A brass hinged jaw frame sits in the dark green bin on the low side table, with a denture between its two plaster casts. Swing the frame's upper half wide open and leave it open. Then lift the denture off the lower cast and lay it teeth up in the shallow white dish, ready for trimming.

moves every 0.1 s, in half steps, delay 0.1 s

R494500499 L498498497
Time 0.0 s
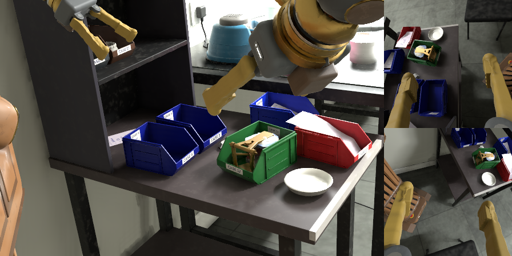C524 R511553390468567567592504539100e474477309 L456563498570567474463502407100e422464471

L497500500503502500500
R497498500 L496508495512512506500
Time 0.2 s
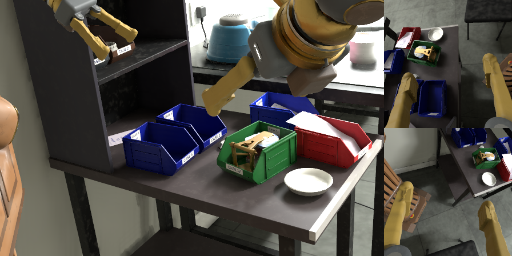C524 R511553390468567567592504539100e474477309 L457563498570567474463502407100e422464470

L499520488531532515500e536504471
L500532480553556525500e546500448
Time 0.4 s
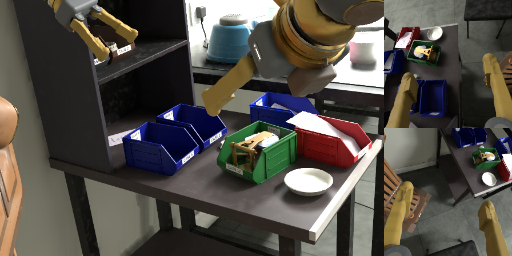C524 R511553390468567567592504539100e474477309 L457564498568569474460505408100e422464470

L502542479577582533500e555498427
L501546484594606540500e567502406
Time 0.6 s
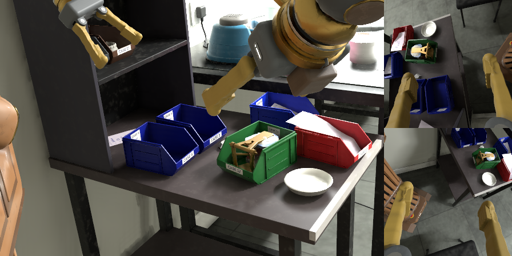C524 R511553390468567567592504539100e474477309 L457568496554580476439518423100e426462464

L502542496605626544500e572508392
L510530510608638549500e575516383
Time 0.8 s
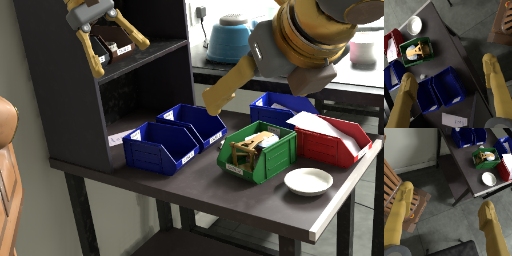C524 R511553390468567567592504539100e474477309 L457572495537592486415527456100e429462455

R496498498 L523514521607642551500
L536498526600638548500
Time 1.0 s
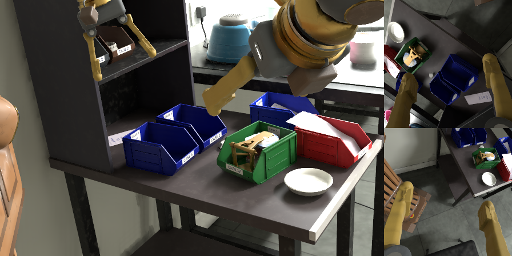C524 R511553390468567567592504539100e474477309 L459574496520598504402520502100e433462446

L547488523588626542500
L548484514571604535500
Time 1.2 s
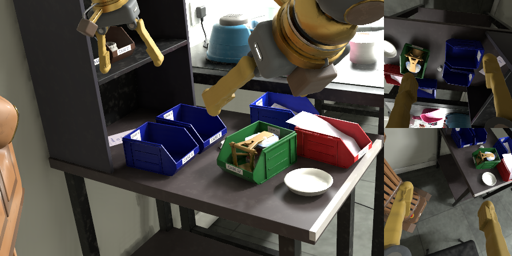C524 R511553390468567567592504539100e474477309 L462574498513597520406506534100e435462441

L539486509551574525500
L524490505531542515500
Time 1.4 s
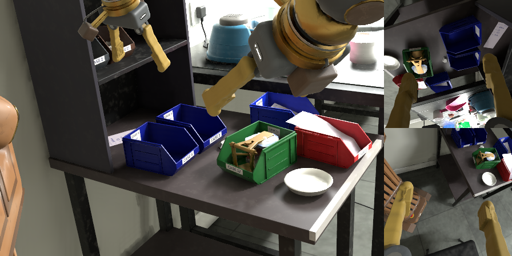C524 R511553390468567567592504539100e474477309 L466572499512593535421488560100e436463434

hold
hold
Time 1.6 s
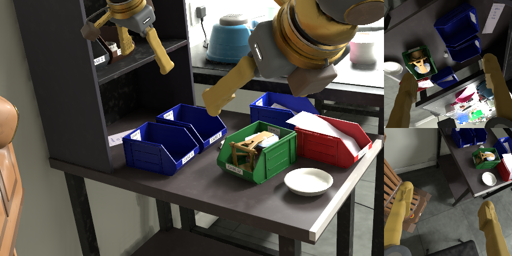C524 R511553390468567567592504539100e474477309 L469572499513590542430478568100e438464430

L496498501
L496498501500500500500
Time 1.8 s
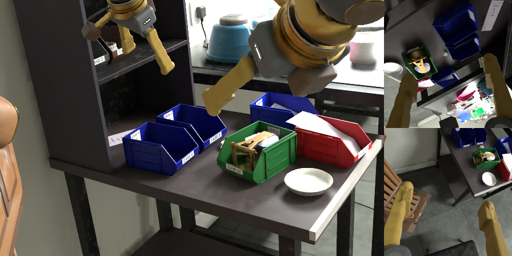C524 R511553390468567567592504539100e474477309 L469572499513590542430478568100e438464430

hold
hold
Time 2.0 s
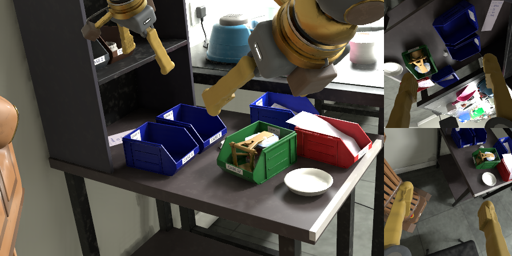C524 R511553390468567567592504539100e474477309 L469572499513590542430478568100e438464430

L498500504501504502500
L503502510506512505500
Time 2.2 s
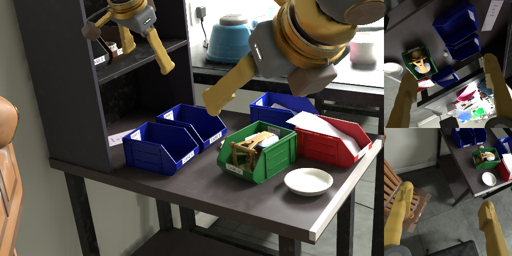C524 R511553390468567567592504539100e474477309 L469572499512590542431478568100e438464430

L513508521512528513500
L524514532519544523500e561548502
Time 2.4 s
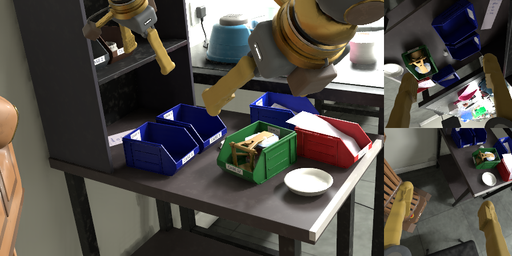C524 R511553390468567567592504539100e474477309 L470572500512589543433475570100e438464430

L538518544525562531500e572560507
L551524552532578541500
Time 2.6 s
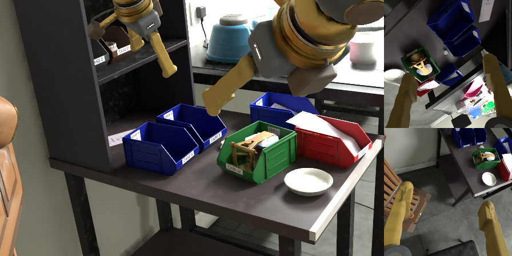C524 R511553390468567567592504539100e474477309 L473574504512587547450464579100e442467432

L564530557538592549500
L576538559543604558500
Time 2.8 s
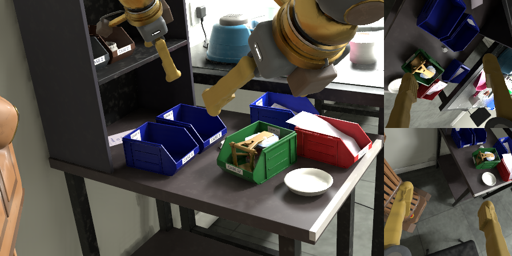C524 R511553390468567567592504539100e474477309 L478576508513584553477451584100e447471434

L588546559546614563500
L598554555550620568500e586608526
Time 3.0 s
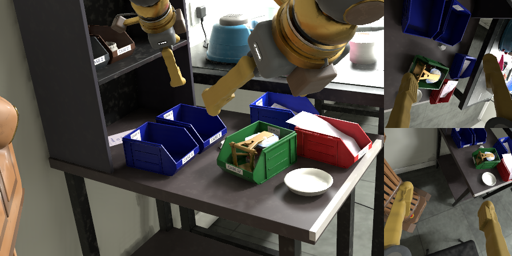C524 R511553390468567567592504539100e474477309 L486580514516580558513440579100e453477436

L603562548554624570500
L604568537557626570500
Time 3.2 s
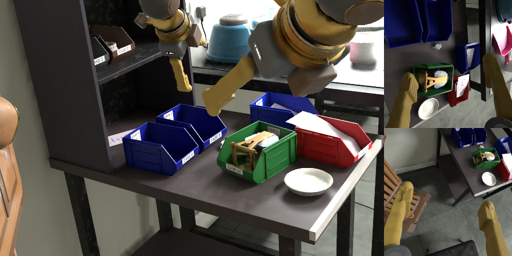C524 R511553390468567567592504539100e474477309 L492583517521576562542436565100e455480437

L603574526558624569500e568624525
L600578511559620566500e559626526
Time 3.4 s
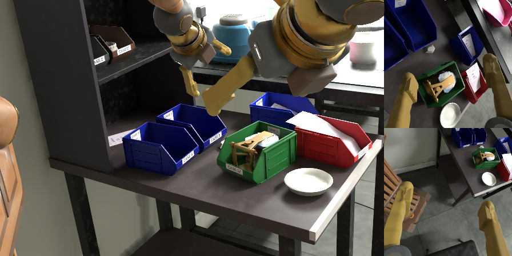C524 R511553390468567567592504539100e474477309 L503591521531570565579443524100e463492441

L591578502557614560500e547618527
L581576492555604554500e539614523
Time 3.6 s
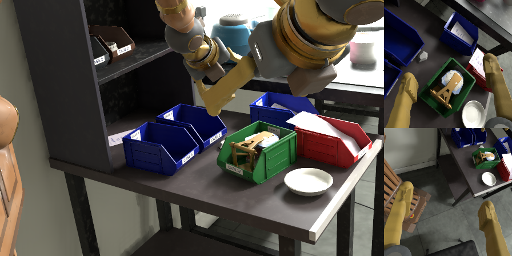C524 R511553390468567567592504539100e474477309 L512598521539566564590458488100e467500443

L569572486549594546500e530604520
L556564481543580538500e524598519
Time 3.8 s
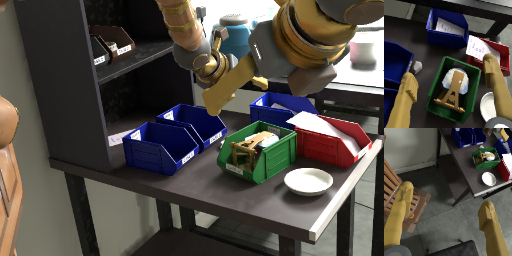C524 R511553390468567567592504539100e474477309 L518604520548563561587476457100e469508445

L541554482537566530500e517584520
L528540484528550521500e512568516
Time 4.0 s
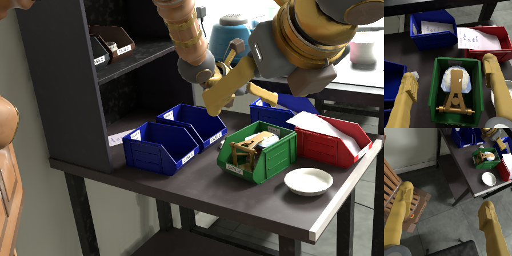C524 R511553390468567567592504539100e474477309 L523609519554562558578490438100e471513446

L516526488519532513500e508552514
L507512492509518506500e506540508
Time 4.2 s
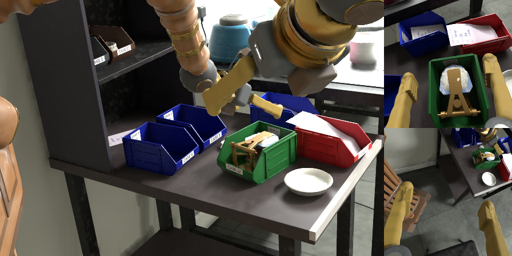C524 R511553390468567567592504539100e474477309 L524612518557561556572497430100e471515446

Le504528505
L499500498500502500500
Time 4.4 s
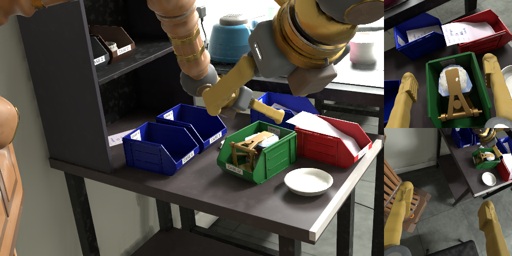C524 R511553390468567567592504539100e474477309 L525613518559560554568500427100e471517446

L497498500
hold
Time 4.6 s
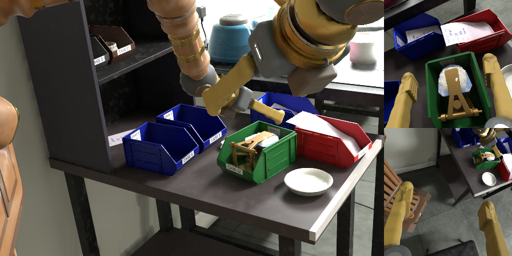C524 R511553390468567567592504539100e474477309 L525613517559560554568500427100e471517446

hold
hold
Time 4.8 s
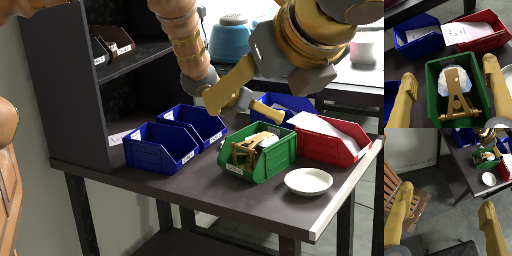C524 R511553390468567567592504539100e474477309 L525613518558560554568500427100e471517446

hold
L494496499
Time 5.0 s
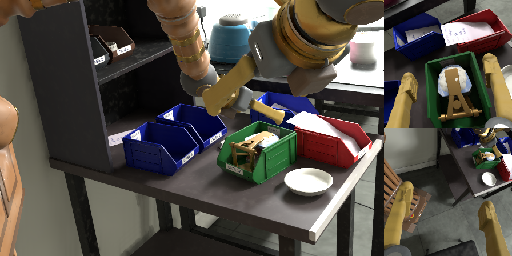C524 R511553390468567567592504539100e474477309 L525613518558560554568500427100e471517446

L493494500
hold
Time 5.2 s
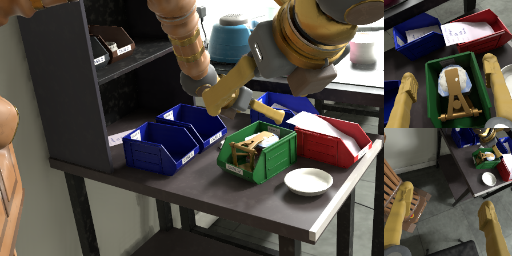C524 R511553390468567567592504539100e474477309 L525613518558560554568500427100e471517446

L494496499
hold
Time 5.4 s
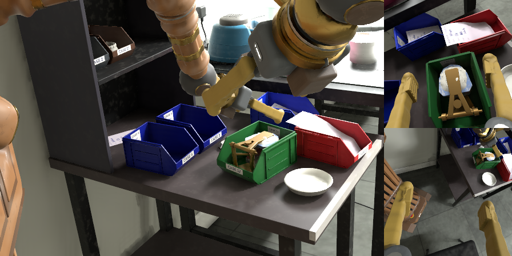C524 R511553390468567567592504539100e474477309 L525612518559560554568500427100e471517446

hold
L500512503496500505467
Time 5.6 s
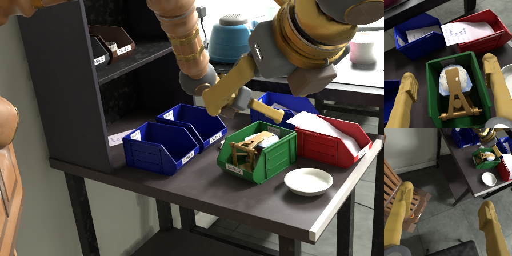C524 R511553390468567567592504539100e474477309 L525612517558560554568500427100e471517446

L502526506490500510500
L506546511485500516500
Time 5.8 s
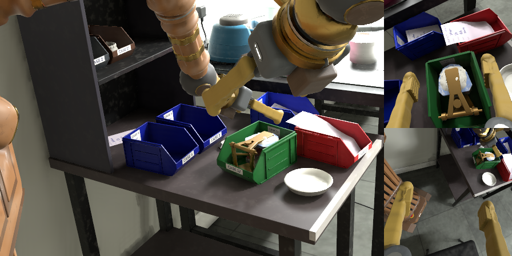C524 R511553390468567567592504539100e474477309 L525614518557563553568500427079e471517448

L508556514481500521489
L508558514481500521500
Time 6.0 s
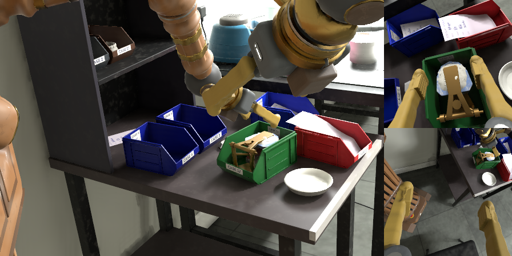C524 R511553390468567567592504539100e474477309 L526619519553568550568500427068e471519453

L507554512483502517503
L500544507488502511500
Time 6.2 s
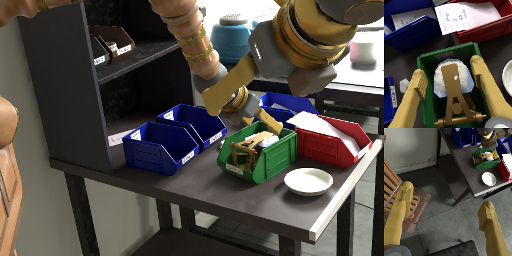C524 R511553390468567567592504539100e474477309 L527624520549574546568500427071e469521459

L498536501
L496526498
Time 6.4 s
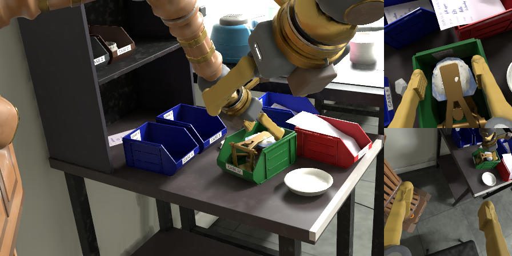C524 R511553390468567567592504539100e474477309 L528628521548576544568500426071e469523462

L496520498
L496510498500500500500
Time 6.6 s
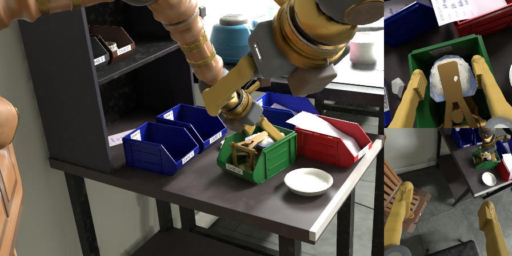C524 R511553390468567567592504539100e474477309 L528630521547576544568500426071e469525462

hold
hold
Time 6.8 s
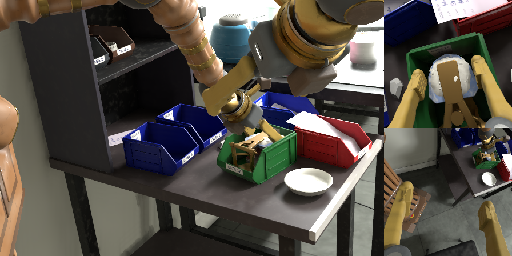C524 R511553390468567567592504539100e474477309 L528630521547577544568500426071e469526462

hold
L496498498500500500493
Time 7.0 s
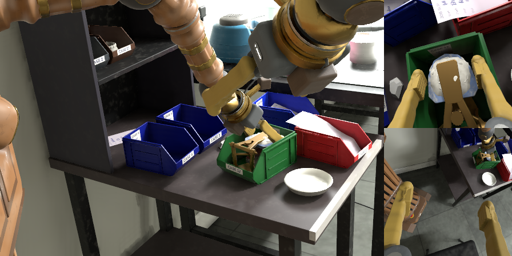C524 R511553390468567567592504539100e474477309 L528630521547577544568500426071e469526462

hold
hold
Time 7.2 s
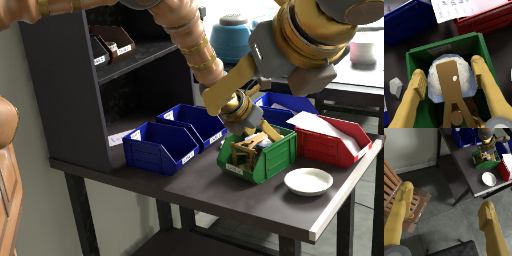C524 R511553390468567567592504539100e474477309 L528630521547577544568500426068e469526462

hold
L497496500
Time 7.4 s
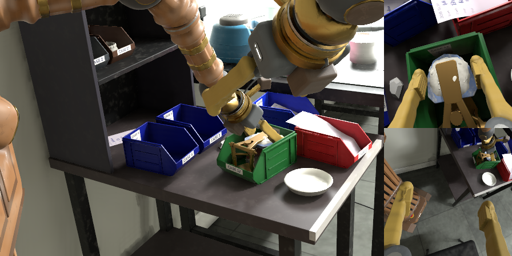C524 R511553390468567567592504539100e474477309 L528630521547577544568500426068e469526462

L497490500
L497480500
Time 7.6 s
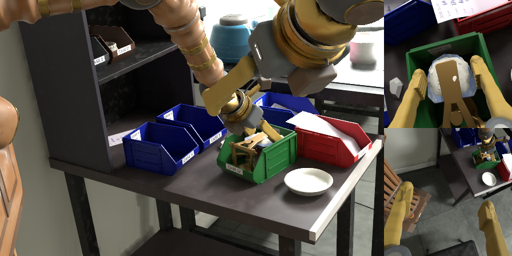C524 R511553390468567567592504539100e474477309 L528630521547577544568500426068e469526462

L496466498
L494456495
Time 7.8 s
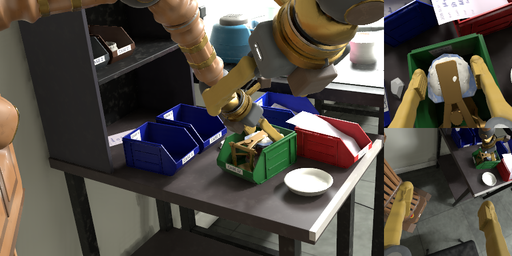C524 R511553390468567567592504539100e474477309 L528629521547577544568500426068e469525462

L490448490
L485444486
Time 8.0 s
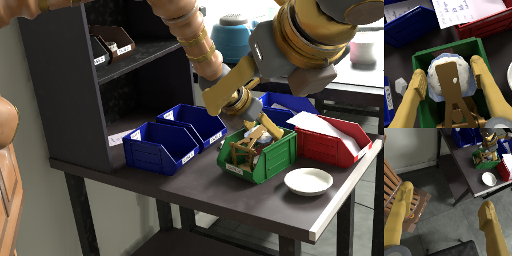C524 R511553390468567567592504539100e474477309 L527626521547577544568501426068e469522461

L481446481
L477448479
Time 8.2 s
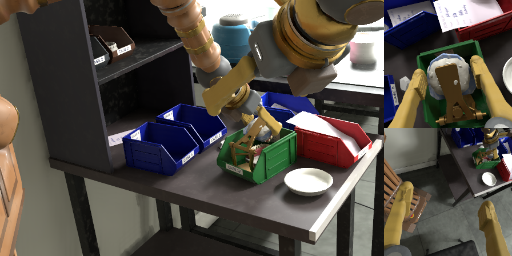C524 R511553390468567567592504539100e474477309 L526621520547577544568501426068e468518460

L475454476
L471460474500500497490e498478487
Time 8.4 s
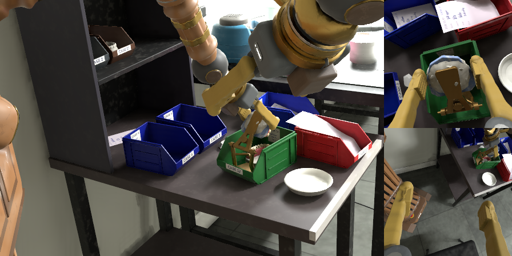C524 R511553390468567567592504539100e474477309 L524616518547576544568500426067e468511458

L472470476507500490500e509502466
L475478476517500480500e521528440
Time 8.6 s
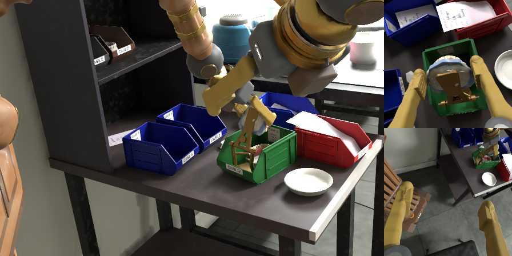C524 R511553390468567567592504539100e474477309 L522613516548575545568500427067e467508456

L477482479525500474500
L479482481529500469500
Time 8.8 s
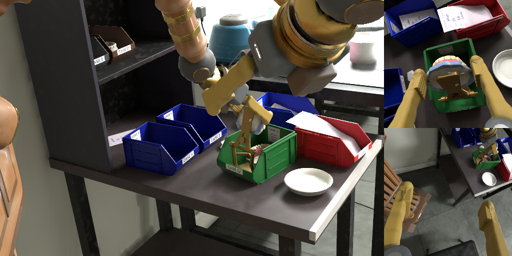C524 R511553390468567567592504539100e474477309 L520612514554569549568500426067e469509449

L477484482531500467500
L477484482531500467500
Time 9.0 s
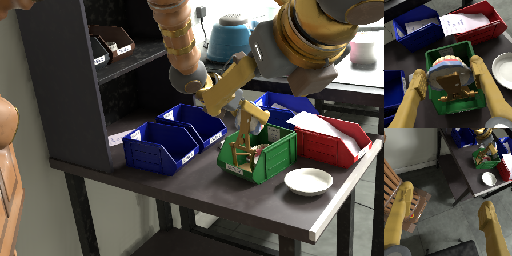C524 R511553390468567567592504539100e474477309 L519611512560559554567500426066e471514442

L476488481531498467500
L475490479529498469500e509578461
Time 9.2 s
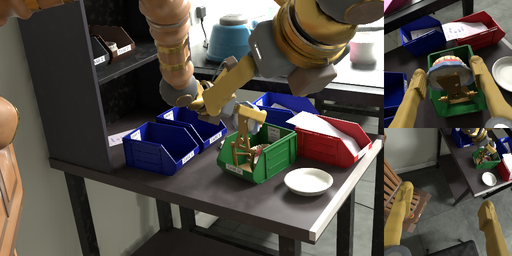C524 R511553390468567567592504539100e474477309 L517610511565548559567500426066e472520435

L473492480529500469500e505570484
L473494480529500469500e504562502
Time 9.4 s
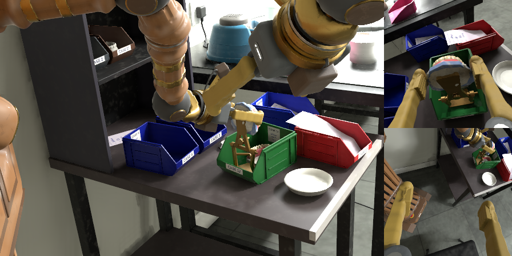C524 R511553390468567567592504539100e474477309 L516610509568540562568500426066e473523433

L473496480529500469500e502564513
L474496482531498467500e500572510
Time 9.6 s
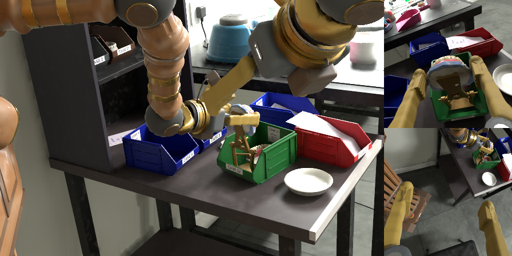C524 R511553390468567567592504539100e474477309 L513609507571525565567500426066e473529433

L474500482531498467500e497580510
L473502480527500470500e494584502
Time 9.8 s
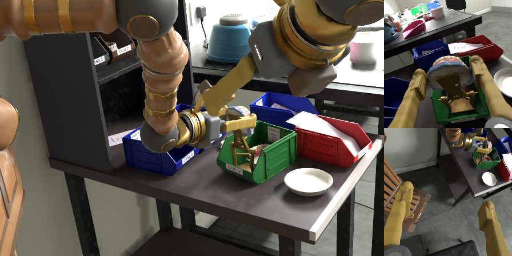C524 R511553390468567567592504539100e474477309 L512609506573513567568500426066e473535433

L469508475519500479500e493568498
L463516470e495544506
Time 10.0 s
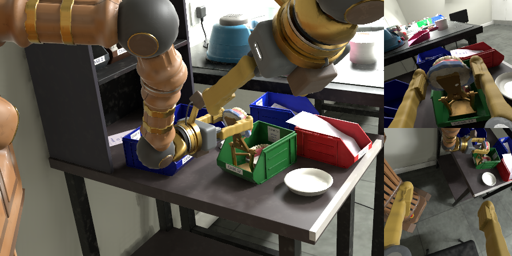C524 R511553390468567567592504539100e474477309 L509610504574502568568500426066e472541432

L461524467e496528515
L461534467e496526515
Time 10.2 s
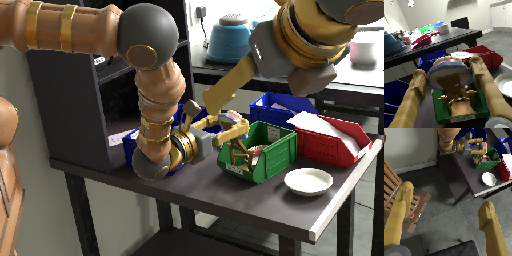C524 R511553390468567567592504539100e474477309 L506611501574499568568500426066e472543433

L464540472498500501500e494534509
L469544475
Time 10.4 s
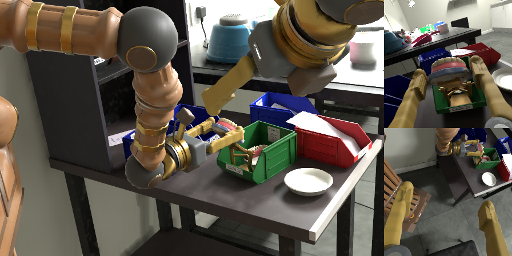C524 R511553390468567567592504539100e474477309 L504613499574499568568500426066e472543433

L476546481
L482546486
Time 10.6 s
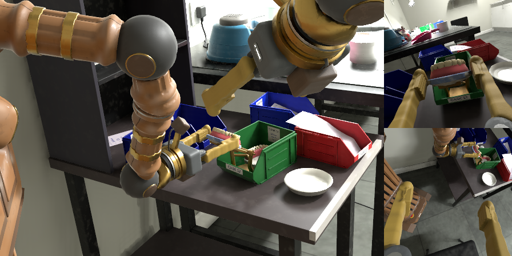C524 R511553390468567567592504539100e474477309 L502617497574499568568500426067e471546433

L486540491
L490530493
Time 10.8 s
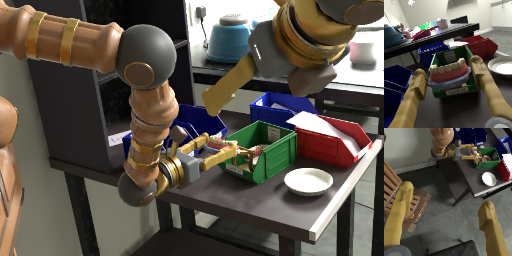C524 R511553390468567567592504539100e474477309 L500622495574499568568500426066e470551433

L493516498
L494508499
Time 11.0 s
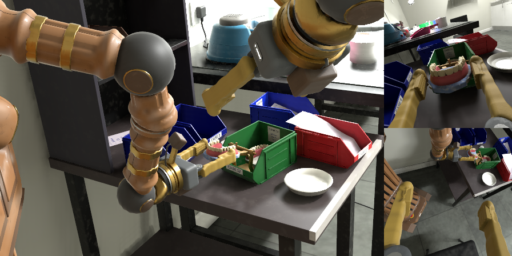C524 R511553390468567567592504539100e474477309 L500623495574499568568500426066e470552433

hold
hold
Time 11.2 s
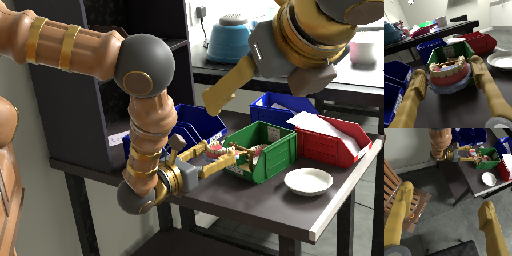C524 R511553390468567567592504539100e474477309 L500624495574499568568500426066e470553433

hold
L497500500500500500516
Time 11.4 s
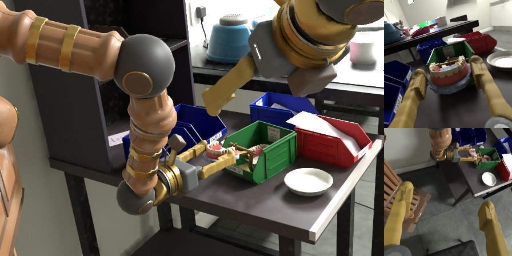C524 R511553390468567567592504539100e474477309 L500624495574499568568500426066e470553433

hold
hold
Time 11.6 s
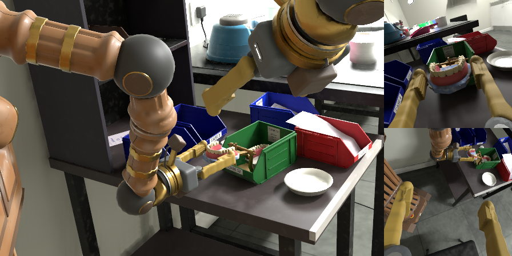C524 R511553390468567567592504539100e474477309 L500624495574499567568500426080e470554433

hold
L498496501498500501500
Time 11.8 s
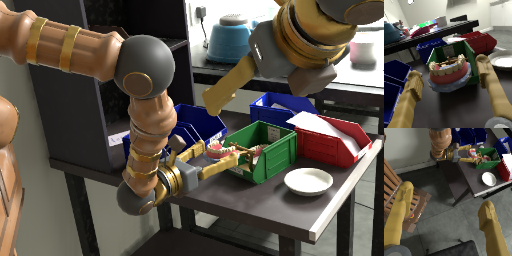C524 R511553390468567567592504539100e474477309 L500624495574499567567500426082e470554433

L504486505493500508500
L510474510486500515500
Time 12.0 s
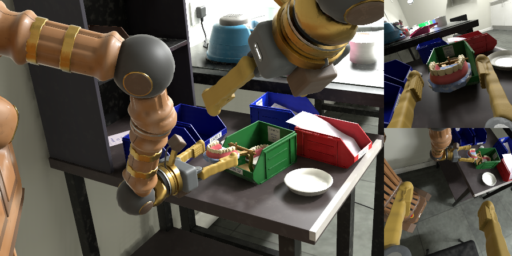C524 R511553390468567567592504539100e474477309 L500624495574500567567500426082e470553433

L517460517479500523500
L522454523474500529496
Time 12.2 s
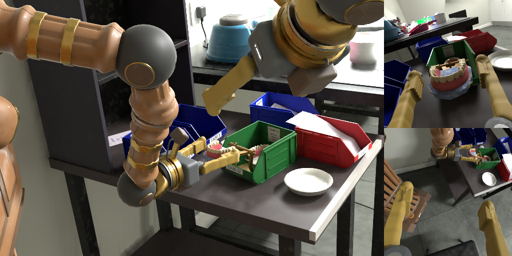C524 R511553390468567567592504539100e474477309 L502621496574509567567500426082e472546433

L530460530471498531500
L534472537469498535493
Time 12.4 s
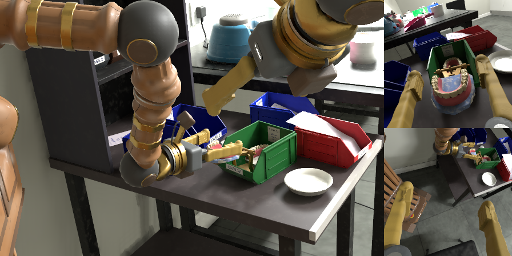C524 R511553390468567567592504539100e474477309 L504617499572521566567500426078e473536433

L541488542469498535500
L546498546469500535496e496426558
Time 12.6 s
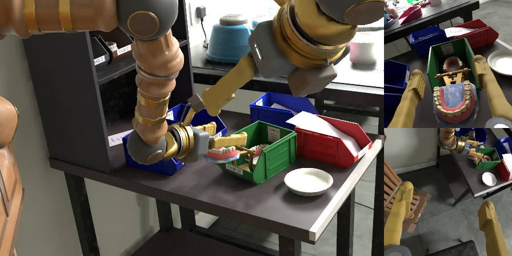C524 R511553390468567567592504539100e474477309 L507616501570530565568500427075e473532434

L549506546468500534500e493444565
L550508548468500534496e492462560
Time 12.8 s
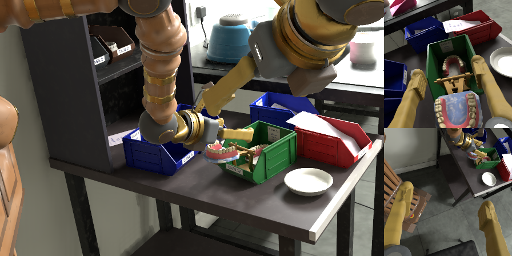C524 R511553390468567567592504539100e474477309 L512617506565546560568500427071e472522441

L548508549468500534500e491476559
L547508547468500534497e490490564
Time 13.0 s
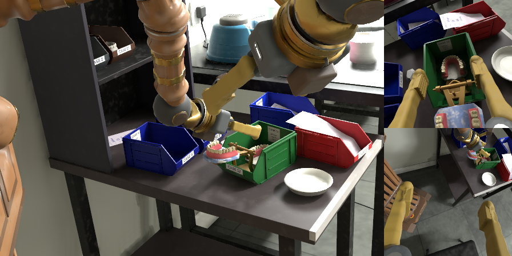C524 R511553390468567567592504539100e474477309 L516617509562555557568500427067e472519443

L539506543473500530500
L531504535477500527500
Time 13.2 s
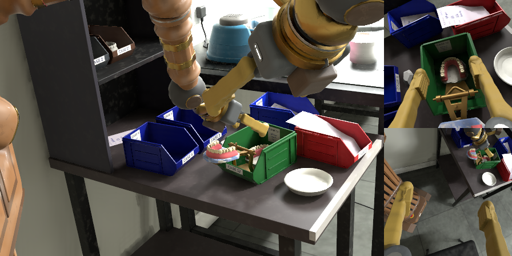C524 R511553390468567567592504539100e474477309 L520619513556565551568500426064e471516448

L517500523
L507498510
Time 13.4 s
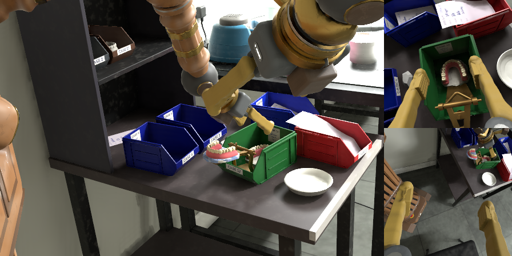C524 R511553390468567567592504539100e474477309 L523619516550573547568500427064e469514456

L498498501497500502500
hold
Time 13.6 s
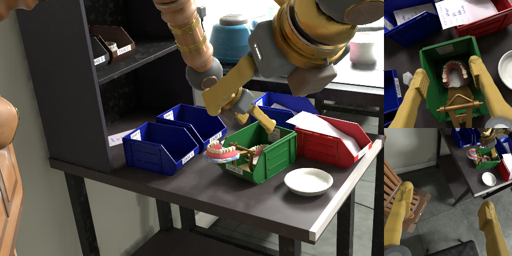C524 R511553390468567567592504539100e474477309 L523619517549574546568500427064e469514457

hold
hold
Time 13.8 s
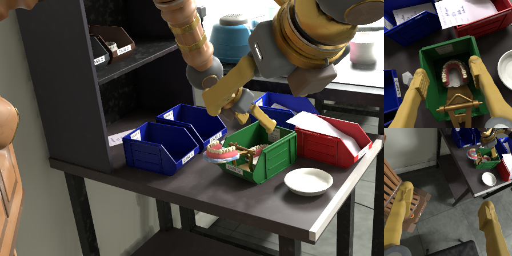C524 R511553390468567567592504539100e474477309 L523619517549574546568500427064e468513457

L501514502495502506500
L504530505488502514500
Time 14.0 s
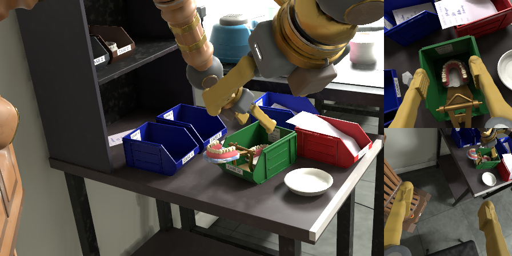C524 R511553390468567567592504539100e474477309 L523619517549574545568500427064e468513457

L507550510479504523500
L510562510476504528500
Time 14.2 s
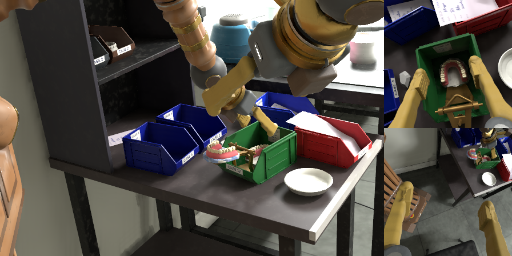C524 R511553390468567567592504539100e474477309 L525623517544580541567500426064e467516463

L506564508478504524500
L502562506485502516500
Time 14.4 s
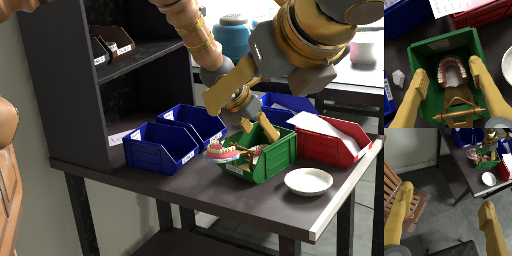C524 R511553390468567567592504539100e474477309 L526629518538586534566501425064e465520470

L497552502
L494542499
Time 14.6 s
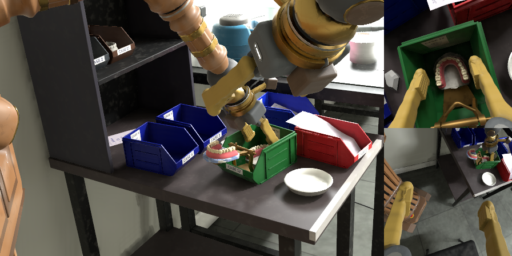C524 R511553390468567567592504539100e474477309 L526634519535588531566501425064e464525474

L495528496
L496518495
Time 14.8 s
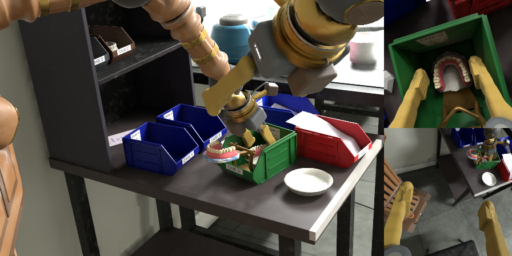C524 R511553390468567567592504539100e474477309 L526637519535588531566500425064e464527474

L496508495
hold
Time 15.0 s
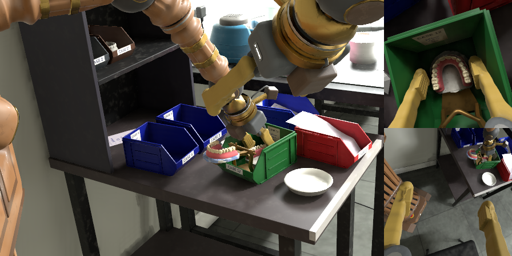C524 R511553390468567567592504539100e474477309 L526639519535588531566500425064e464530474

hold
L495498496
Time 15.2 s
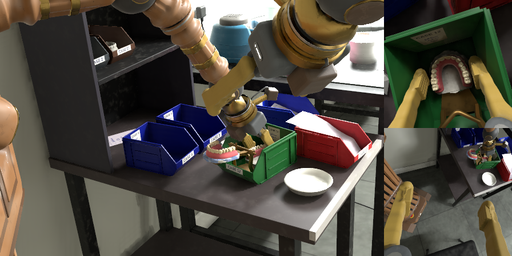C524 R511553390468567567592504539100e474477309 L526639519535588531566500425064e464530474

hold
hold
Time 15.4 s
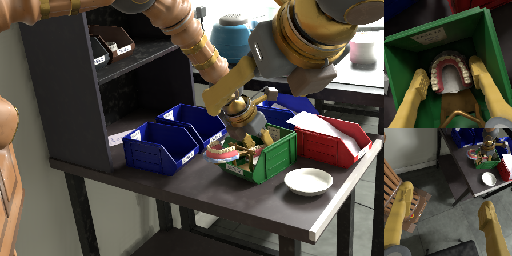C524 R511553390468567567592504539100e474477309 L526639519535588531566500425064e464530474

hold
hold
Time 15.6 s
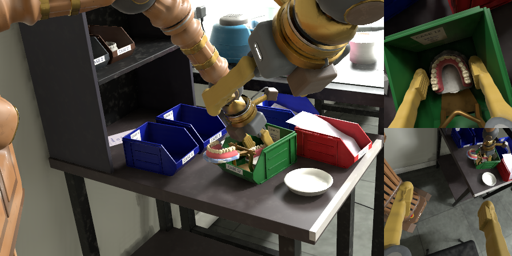C524 R511553390468567567592504539100e474477309 L526639519535588531566500425064e464530474

L498498497
hold
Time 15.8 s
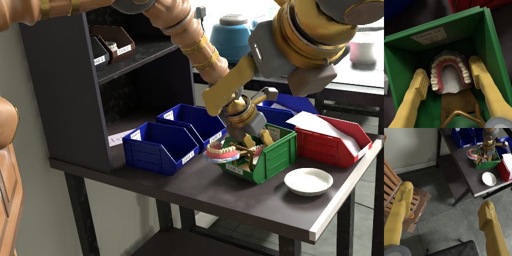C524 R511553390468567567592504539100e474477309 L526639519535588531566500425064e464530474

hold
hold
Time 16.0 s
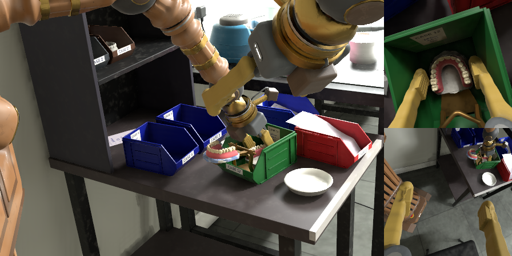C524 R511553390468567567592504539100e474477309 L526639519535588531566500425064e464530474

L495496496500502500485
hold
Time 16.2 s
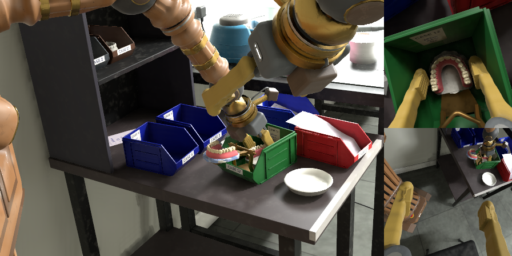C524 R511553390468567567592504539100e474477309 L526639519535588531566500425061e464530474

hold
L496496498500500500500
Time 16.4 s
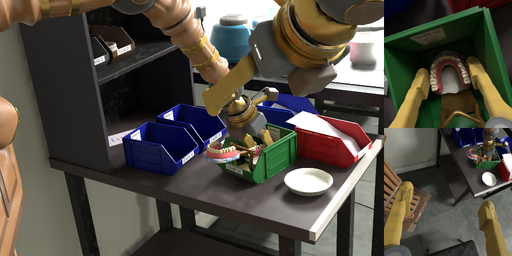C524 R511553390468567567592504539100e474477309 L526639519535588531566500424057e464530474

hold
L496492498
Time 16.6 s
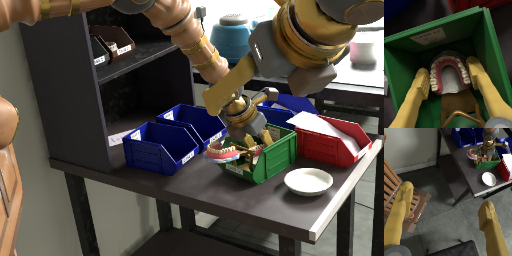C524 R511553390468567567592504539100e474477309 L526639519535588531566500425057e464530475

L496484498
L496470498
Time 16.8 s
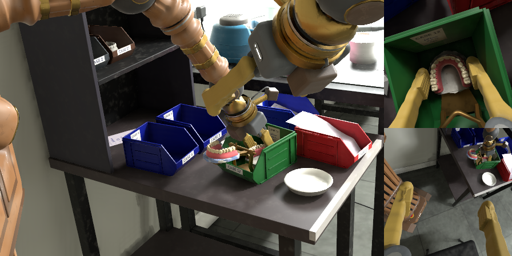C524 R511553390468567567592504539100e474477309 L526639519535588531566500425057e464529475

L496454495
L496434495
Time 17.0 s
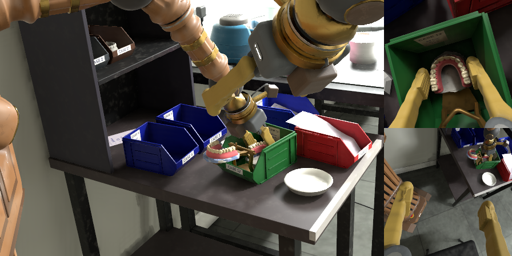C524 R511553390468567567592504539100e474477309 L526636519535588531566500425057e464526475

L498418494
L503408488
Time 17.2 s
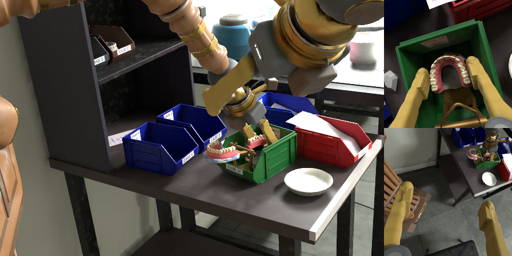C524 R511553390468567567592504539100e474477309 L526629519535588531566500425057e463521474

L513410473500502500500
L529434441500506500500
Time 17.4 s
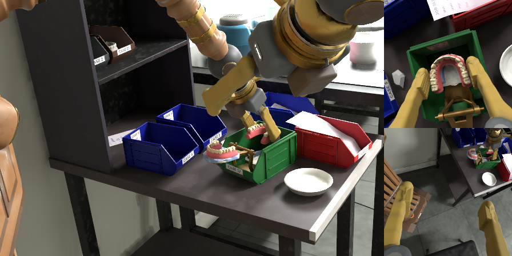C524 R511553390468567567592504539100e474477309 L527622517536588531566500424057e462514473

L546462411500510500500
L558490390500514500500
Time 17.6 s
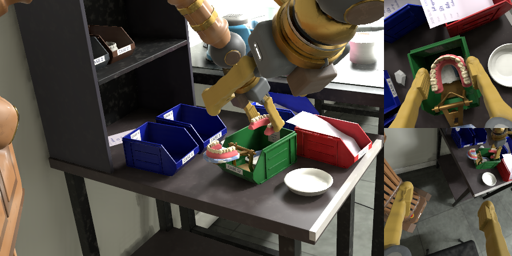C524 R511553390468567567592504539100e474477309 L531617511536588530564500423057e464511469

L562506385500514500500
L556528394500514500500
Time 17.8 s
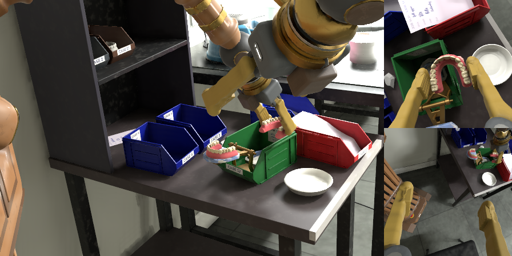C524 R511553390468567567592504539100e474477309 L536618502537588529561500420057e466511463

L549544404500514500500
L536556424500512500500
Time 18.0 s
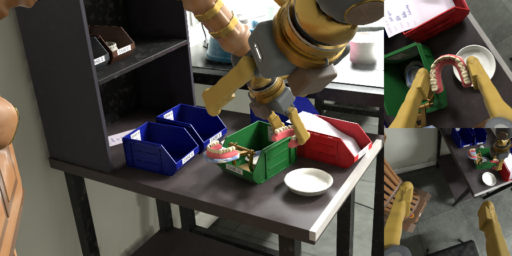C524 R511553390468567567592504539100e474477309 L540620496538588528558500419057e468513460

L524552442
L512534466
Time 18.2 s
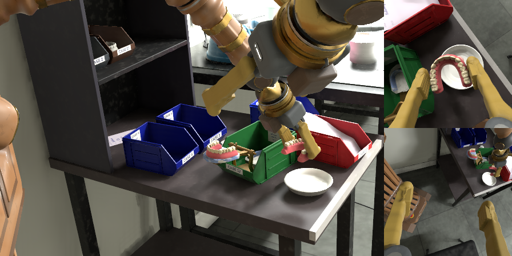C524 R511553390468567567592504539100e474477309 L544626489538589526555501417057e470521455

hold
L497502492499502498500
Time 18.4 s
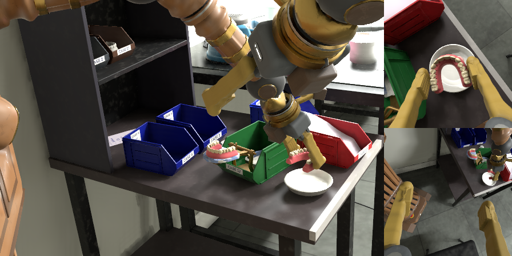C524 R511553390468567567592504539100e474477309 L545628487539588526555500416057e471523454

hold
hold
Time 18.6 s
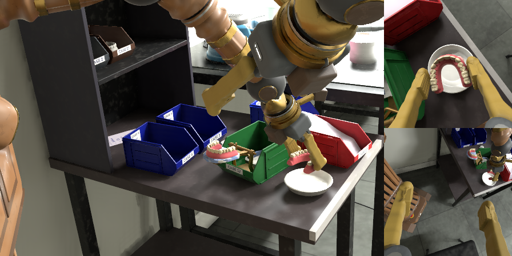C524 R511553390468567567592504539100e474477309 L545628487539588525555500416057e471523454

hold
L497508500
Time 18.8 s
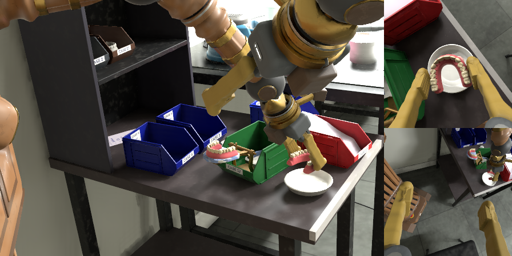C524 R511553390468567567592504539100e474477309 L545628487539588525554500416057e471523454

L500522500
L504540502
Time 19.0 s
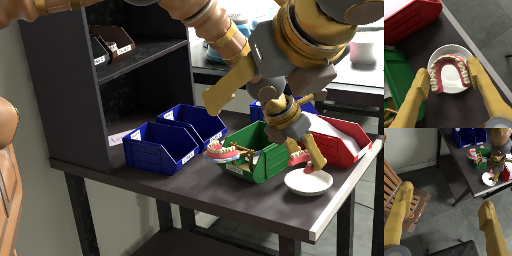C524 R511553390468567567592504539100e474477309 L545630487539588525554500416057e471525455

L506548501
L503546500
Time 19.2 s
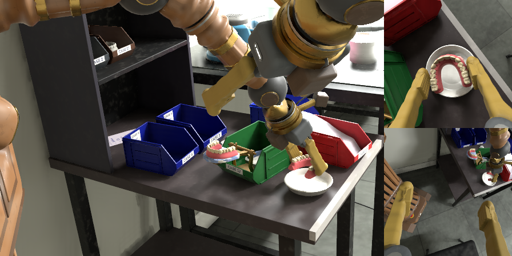C524 R511553390468567567592504539100e474477309 L546634488539589525554500416057e471530455

L499536498
L495524496
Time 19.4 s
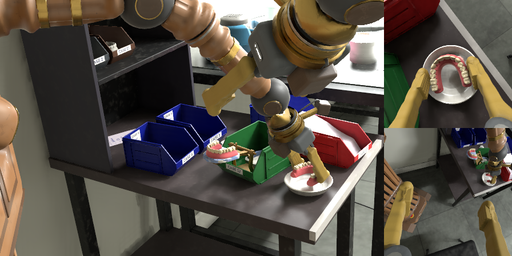C524 R511553390468567567592504539100e474477309 L547638488539589525554500416057e471535456

L494514495
hold
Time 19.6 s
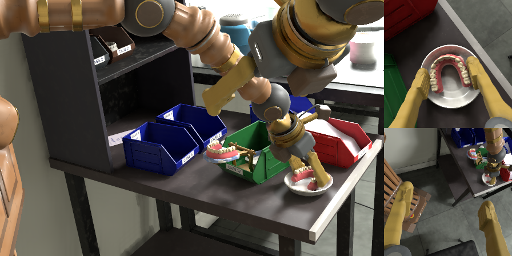C524 R511553390468567567592504539100e474477309 L547640488539588525554500416057e471537456

hold
hold
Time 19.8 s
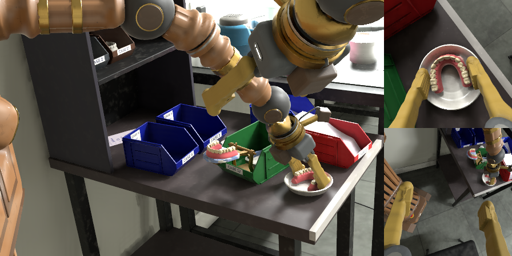C524 R511553390468567567592504539100e474477309 L547640488539588525554500416057e470537456

L491496494
hold
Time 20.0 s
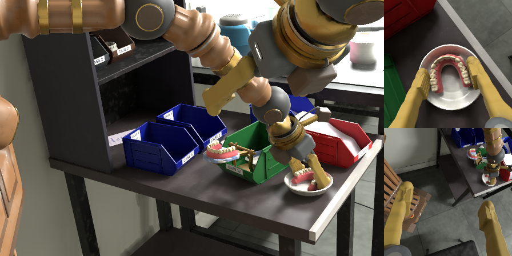C524 R511553390468567567592504539100e474477309 L547640488539588525554500416057e470537456

hold
hold
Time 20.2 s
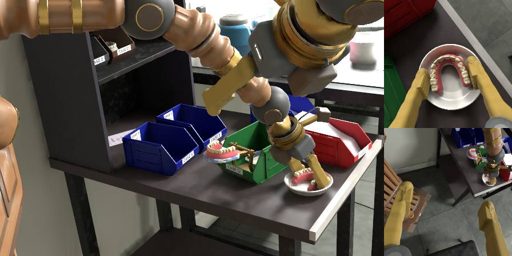C524 R511553390468567567592504539100e474477309 L547640488539588525554500416057e470537456

L492496496500500500510
L492496496500500500505
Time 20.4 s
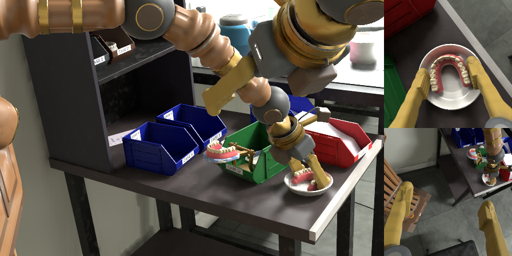C524 R511553390468567567592504539100e474477309 L547640488539588525554500416059e471537456

hold
hold
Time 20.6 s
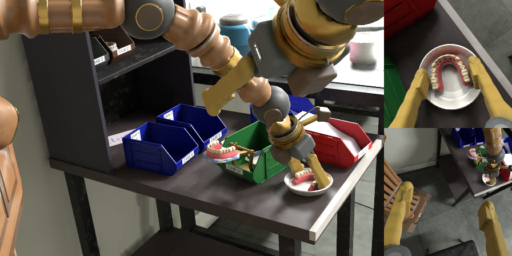C524 R511553390468567567592504539100e474477309 L547640488539588525555500416060e470537456

L494492495
L494484495
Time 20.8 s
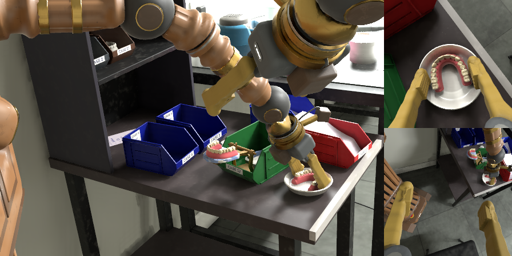C524 R511553390468567567592504539100e474477309 L547640488539589525555500416060e470537456

L494468495502502499503
L492452493
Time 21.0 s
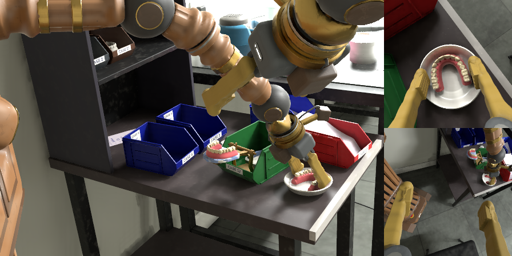C524 R511553390468567567592504539100e474477309 L547639488539588525555500416062e471535456

L490432490505500494509
L485412486509500486500
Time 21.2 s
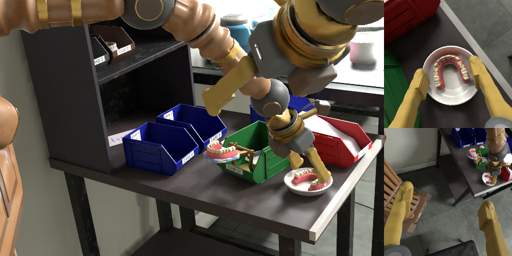C524 R511553390468567567592504539100e474477309 L547635488540588526554500416066e471533456

L480398483513500478509
L475388483517500473500
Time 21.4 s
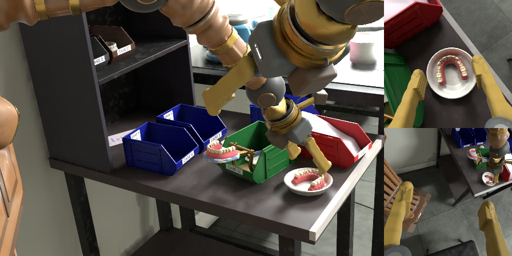C524 R511553390468567567592504539100e474477309 L546628487543586528554500416074e471526453

L475392483518500474506
L478404487516500478500
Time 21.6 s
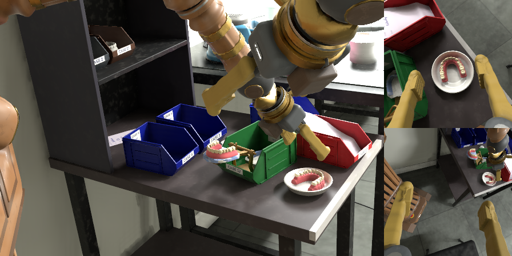C524 R511553390468567567592504539100e474477309 L544616486552579533554500416086e471513440

L483430490511500484500
L489460496
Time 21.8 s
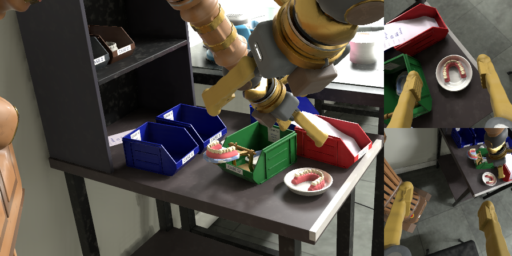C524 R511553390468567567592504539100e474477309 L542609485556575536554500416086e470509433

hold
L496496498502500499500
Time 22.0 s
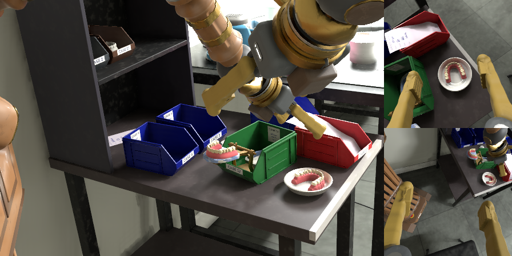C524 R511553390468567567592504539100e474477309 L542608485557573537554500416086e470508432

hold
hold
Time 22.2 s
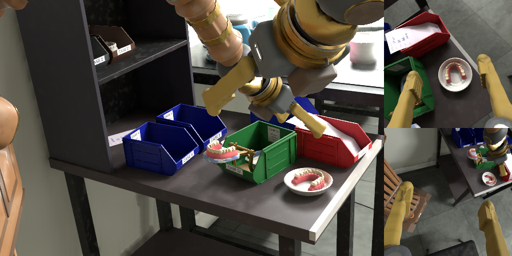C524 R511553390468567567592504539100e474477309 L542608485557573537554500416086e470508431

hold
hold
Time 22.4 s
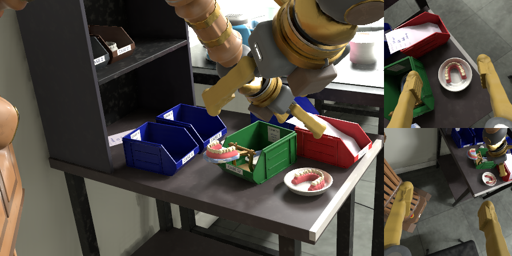C524 R511553390468567567592504539100e474477309 L542608484557573537554500416086e470508430

hold
hold
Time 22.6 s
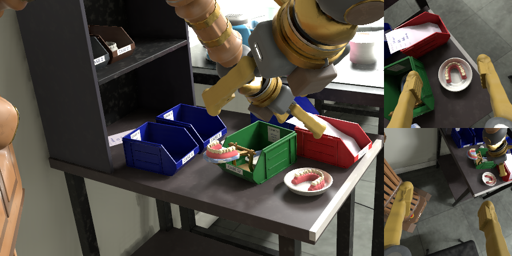C524 R511553390468567567592504539100e474477309 L542608485557573537554500416086e470508430

hold
L495500496
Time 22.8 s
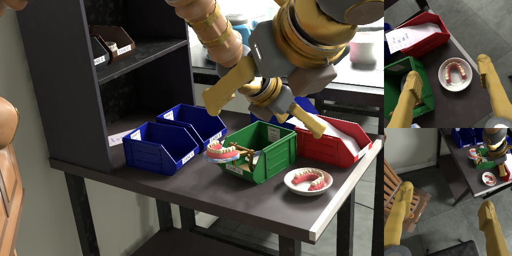C524 R511553390468567567592504539100e474477309 L542608485557573537554500416086e470509430

hold
hold
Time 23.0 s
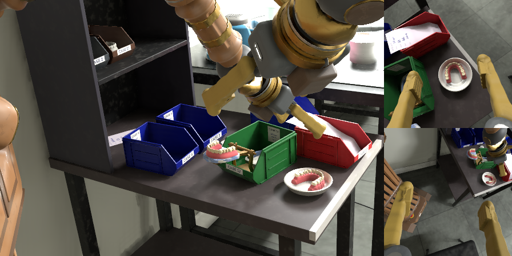C524 R511553390468567567592504539100e474477309 L542608484557573537554500416086e470509430

L496498498
hold
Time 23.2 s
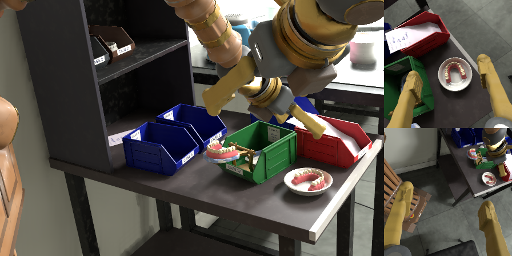C524 R511553390468567567592504539100e474477309 L542608484557573537554500416086e470509430

hold
hold
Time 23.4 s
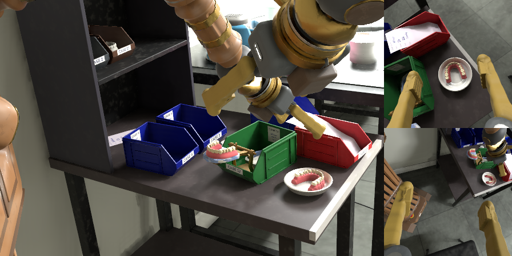C524 R511553390468567567592504539100e474477309 L542608484557573537554500416086e470509430

hold
hold
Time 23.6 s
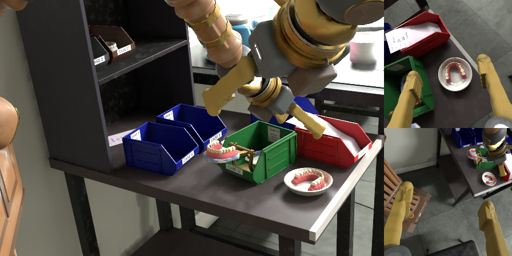C524 R511553390468567567592504539100e474477309 L542608484557573537554500416086e470509430

hold
hold
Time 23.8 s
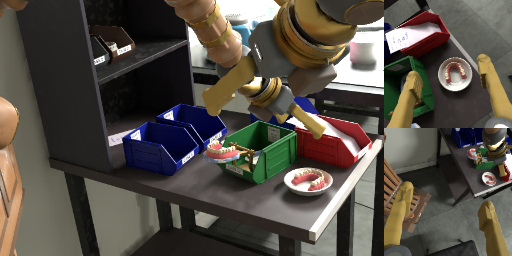C524 R511553390468567567592504539100e474477309 L542608484557573537554500416086e470509430

hold
hold
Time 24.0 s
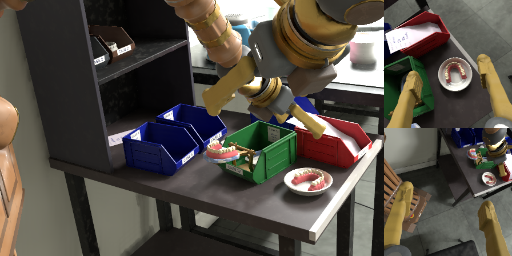C524 R511553390468567567592504539100e474477309 L542608484557573537554500416086e470509430

hold
hold
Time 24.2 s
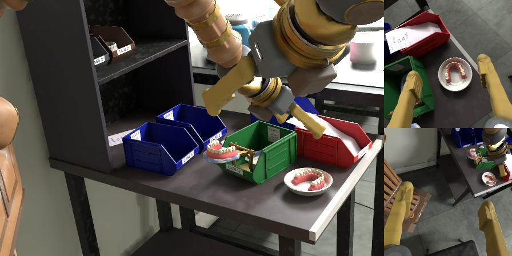C524 R511553390468567567592504539100e474477309 L542608484557573537554500416086e470509430

hold
hold
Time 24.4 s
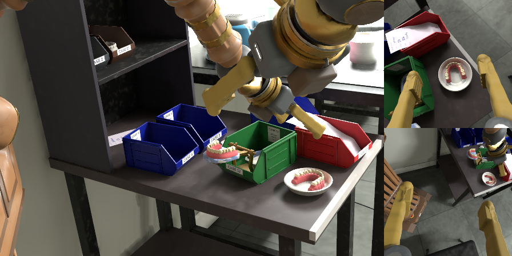C524 R511553390468567567592504539100e474477309 L542608484557573537554500416086e470509430

hold
hold
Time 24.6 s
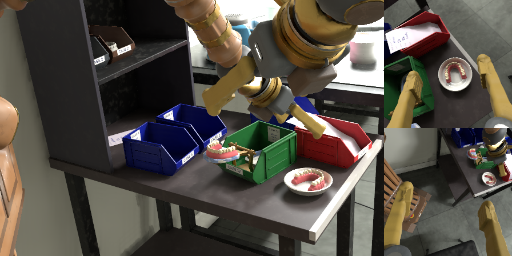C524 R511553390468567567592504539100e474477309 L542608484557573537554500416086e470509430

done
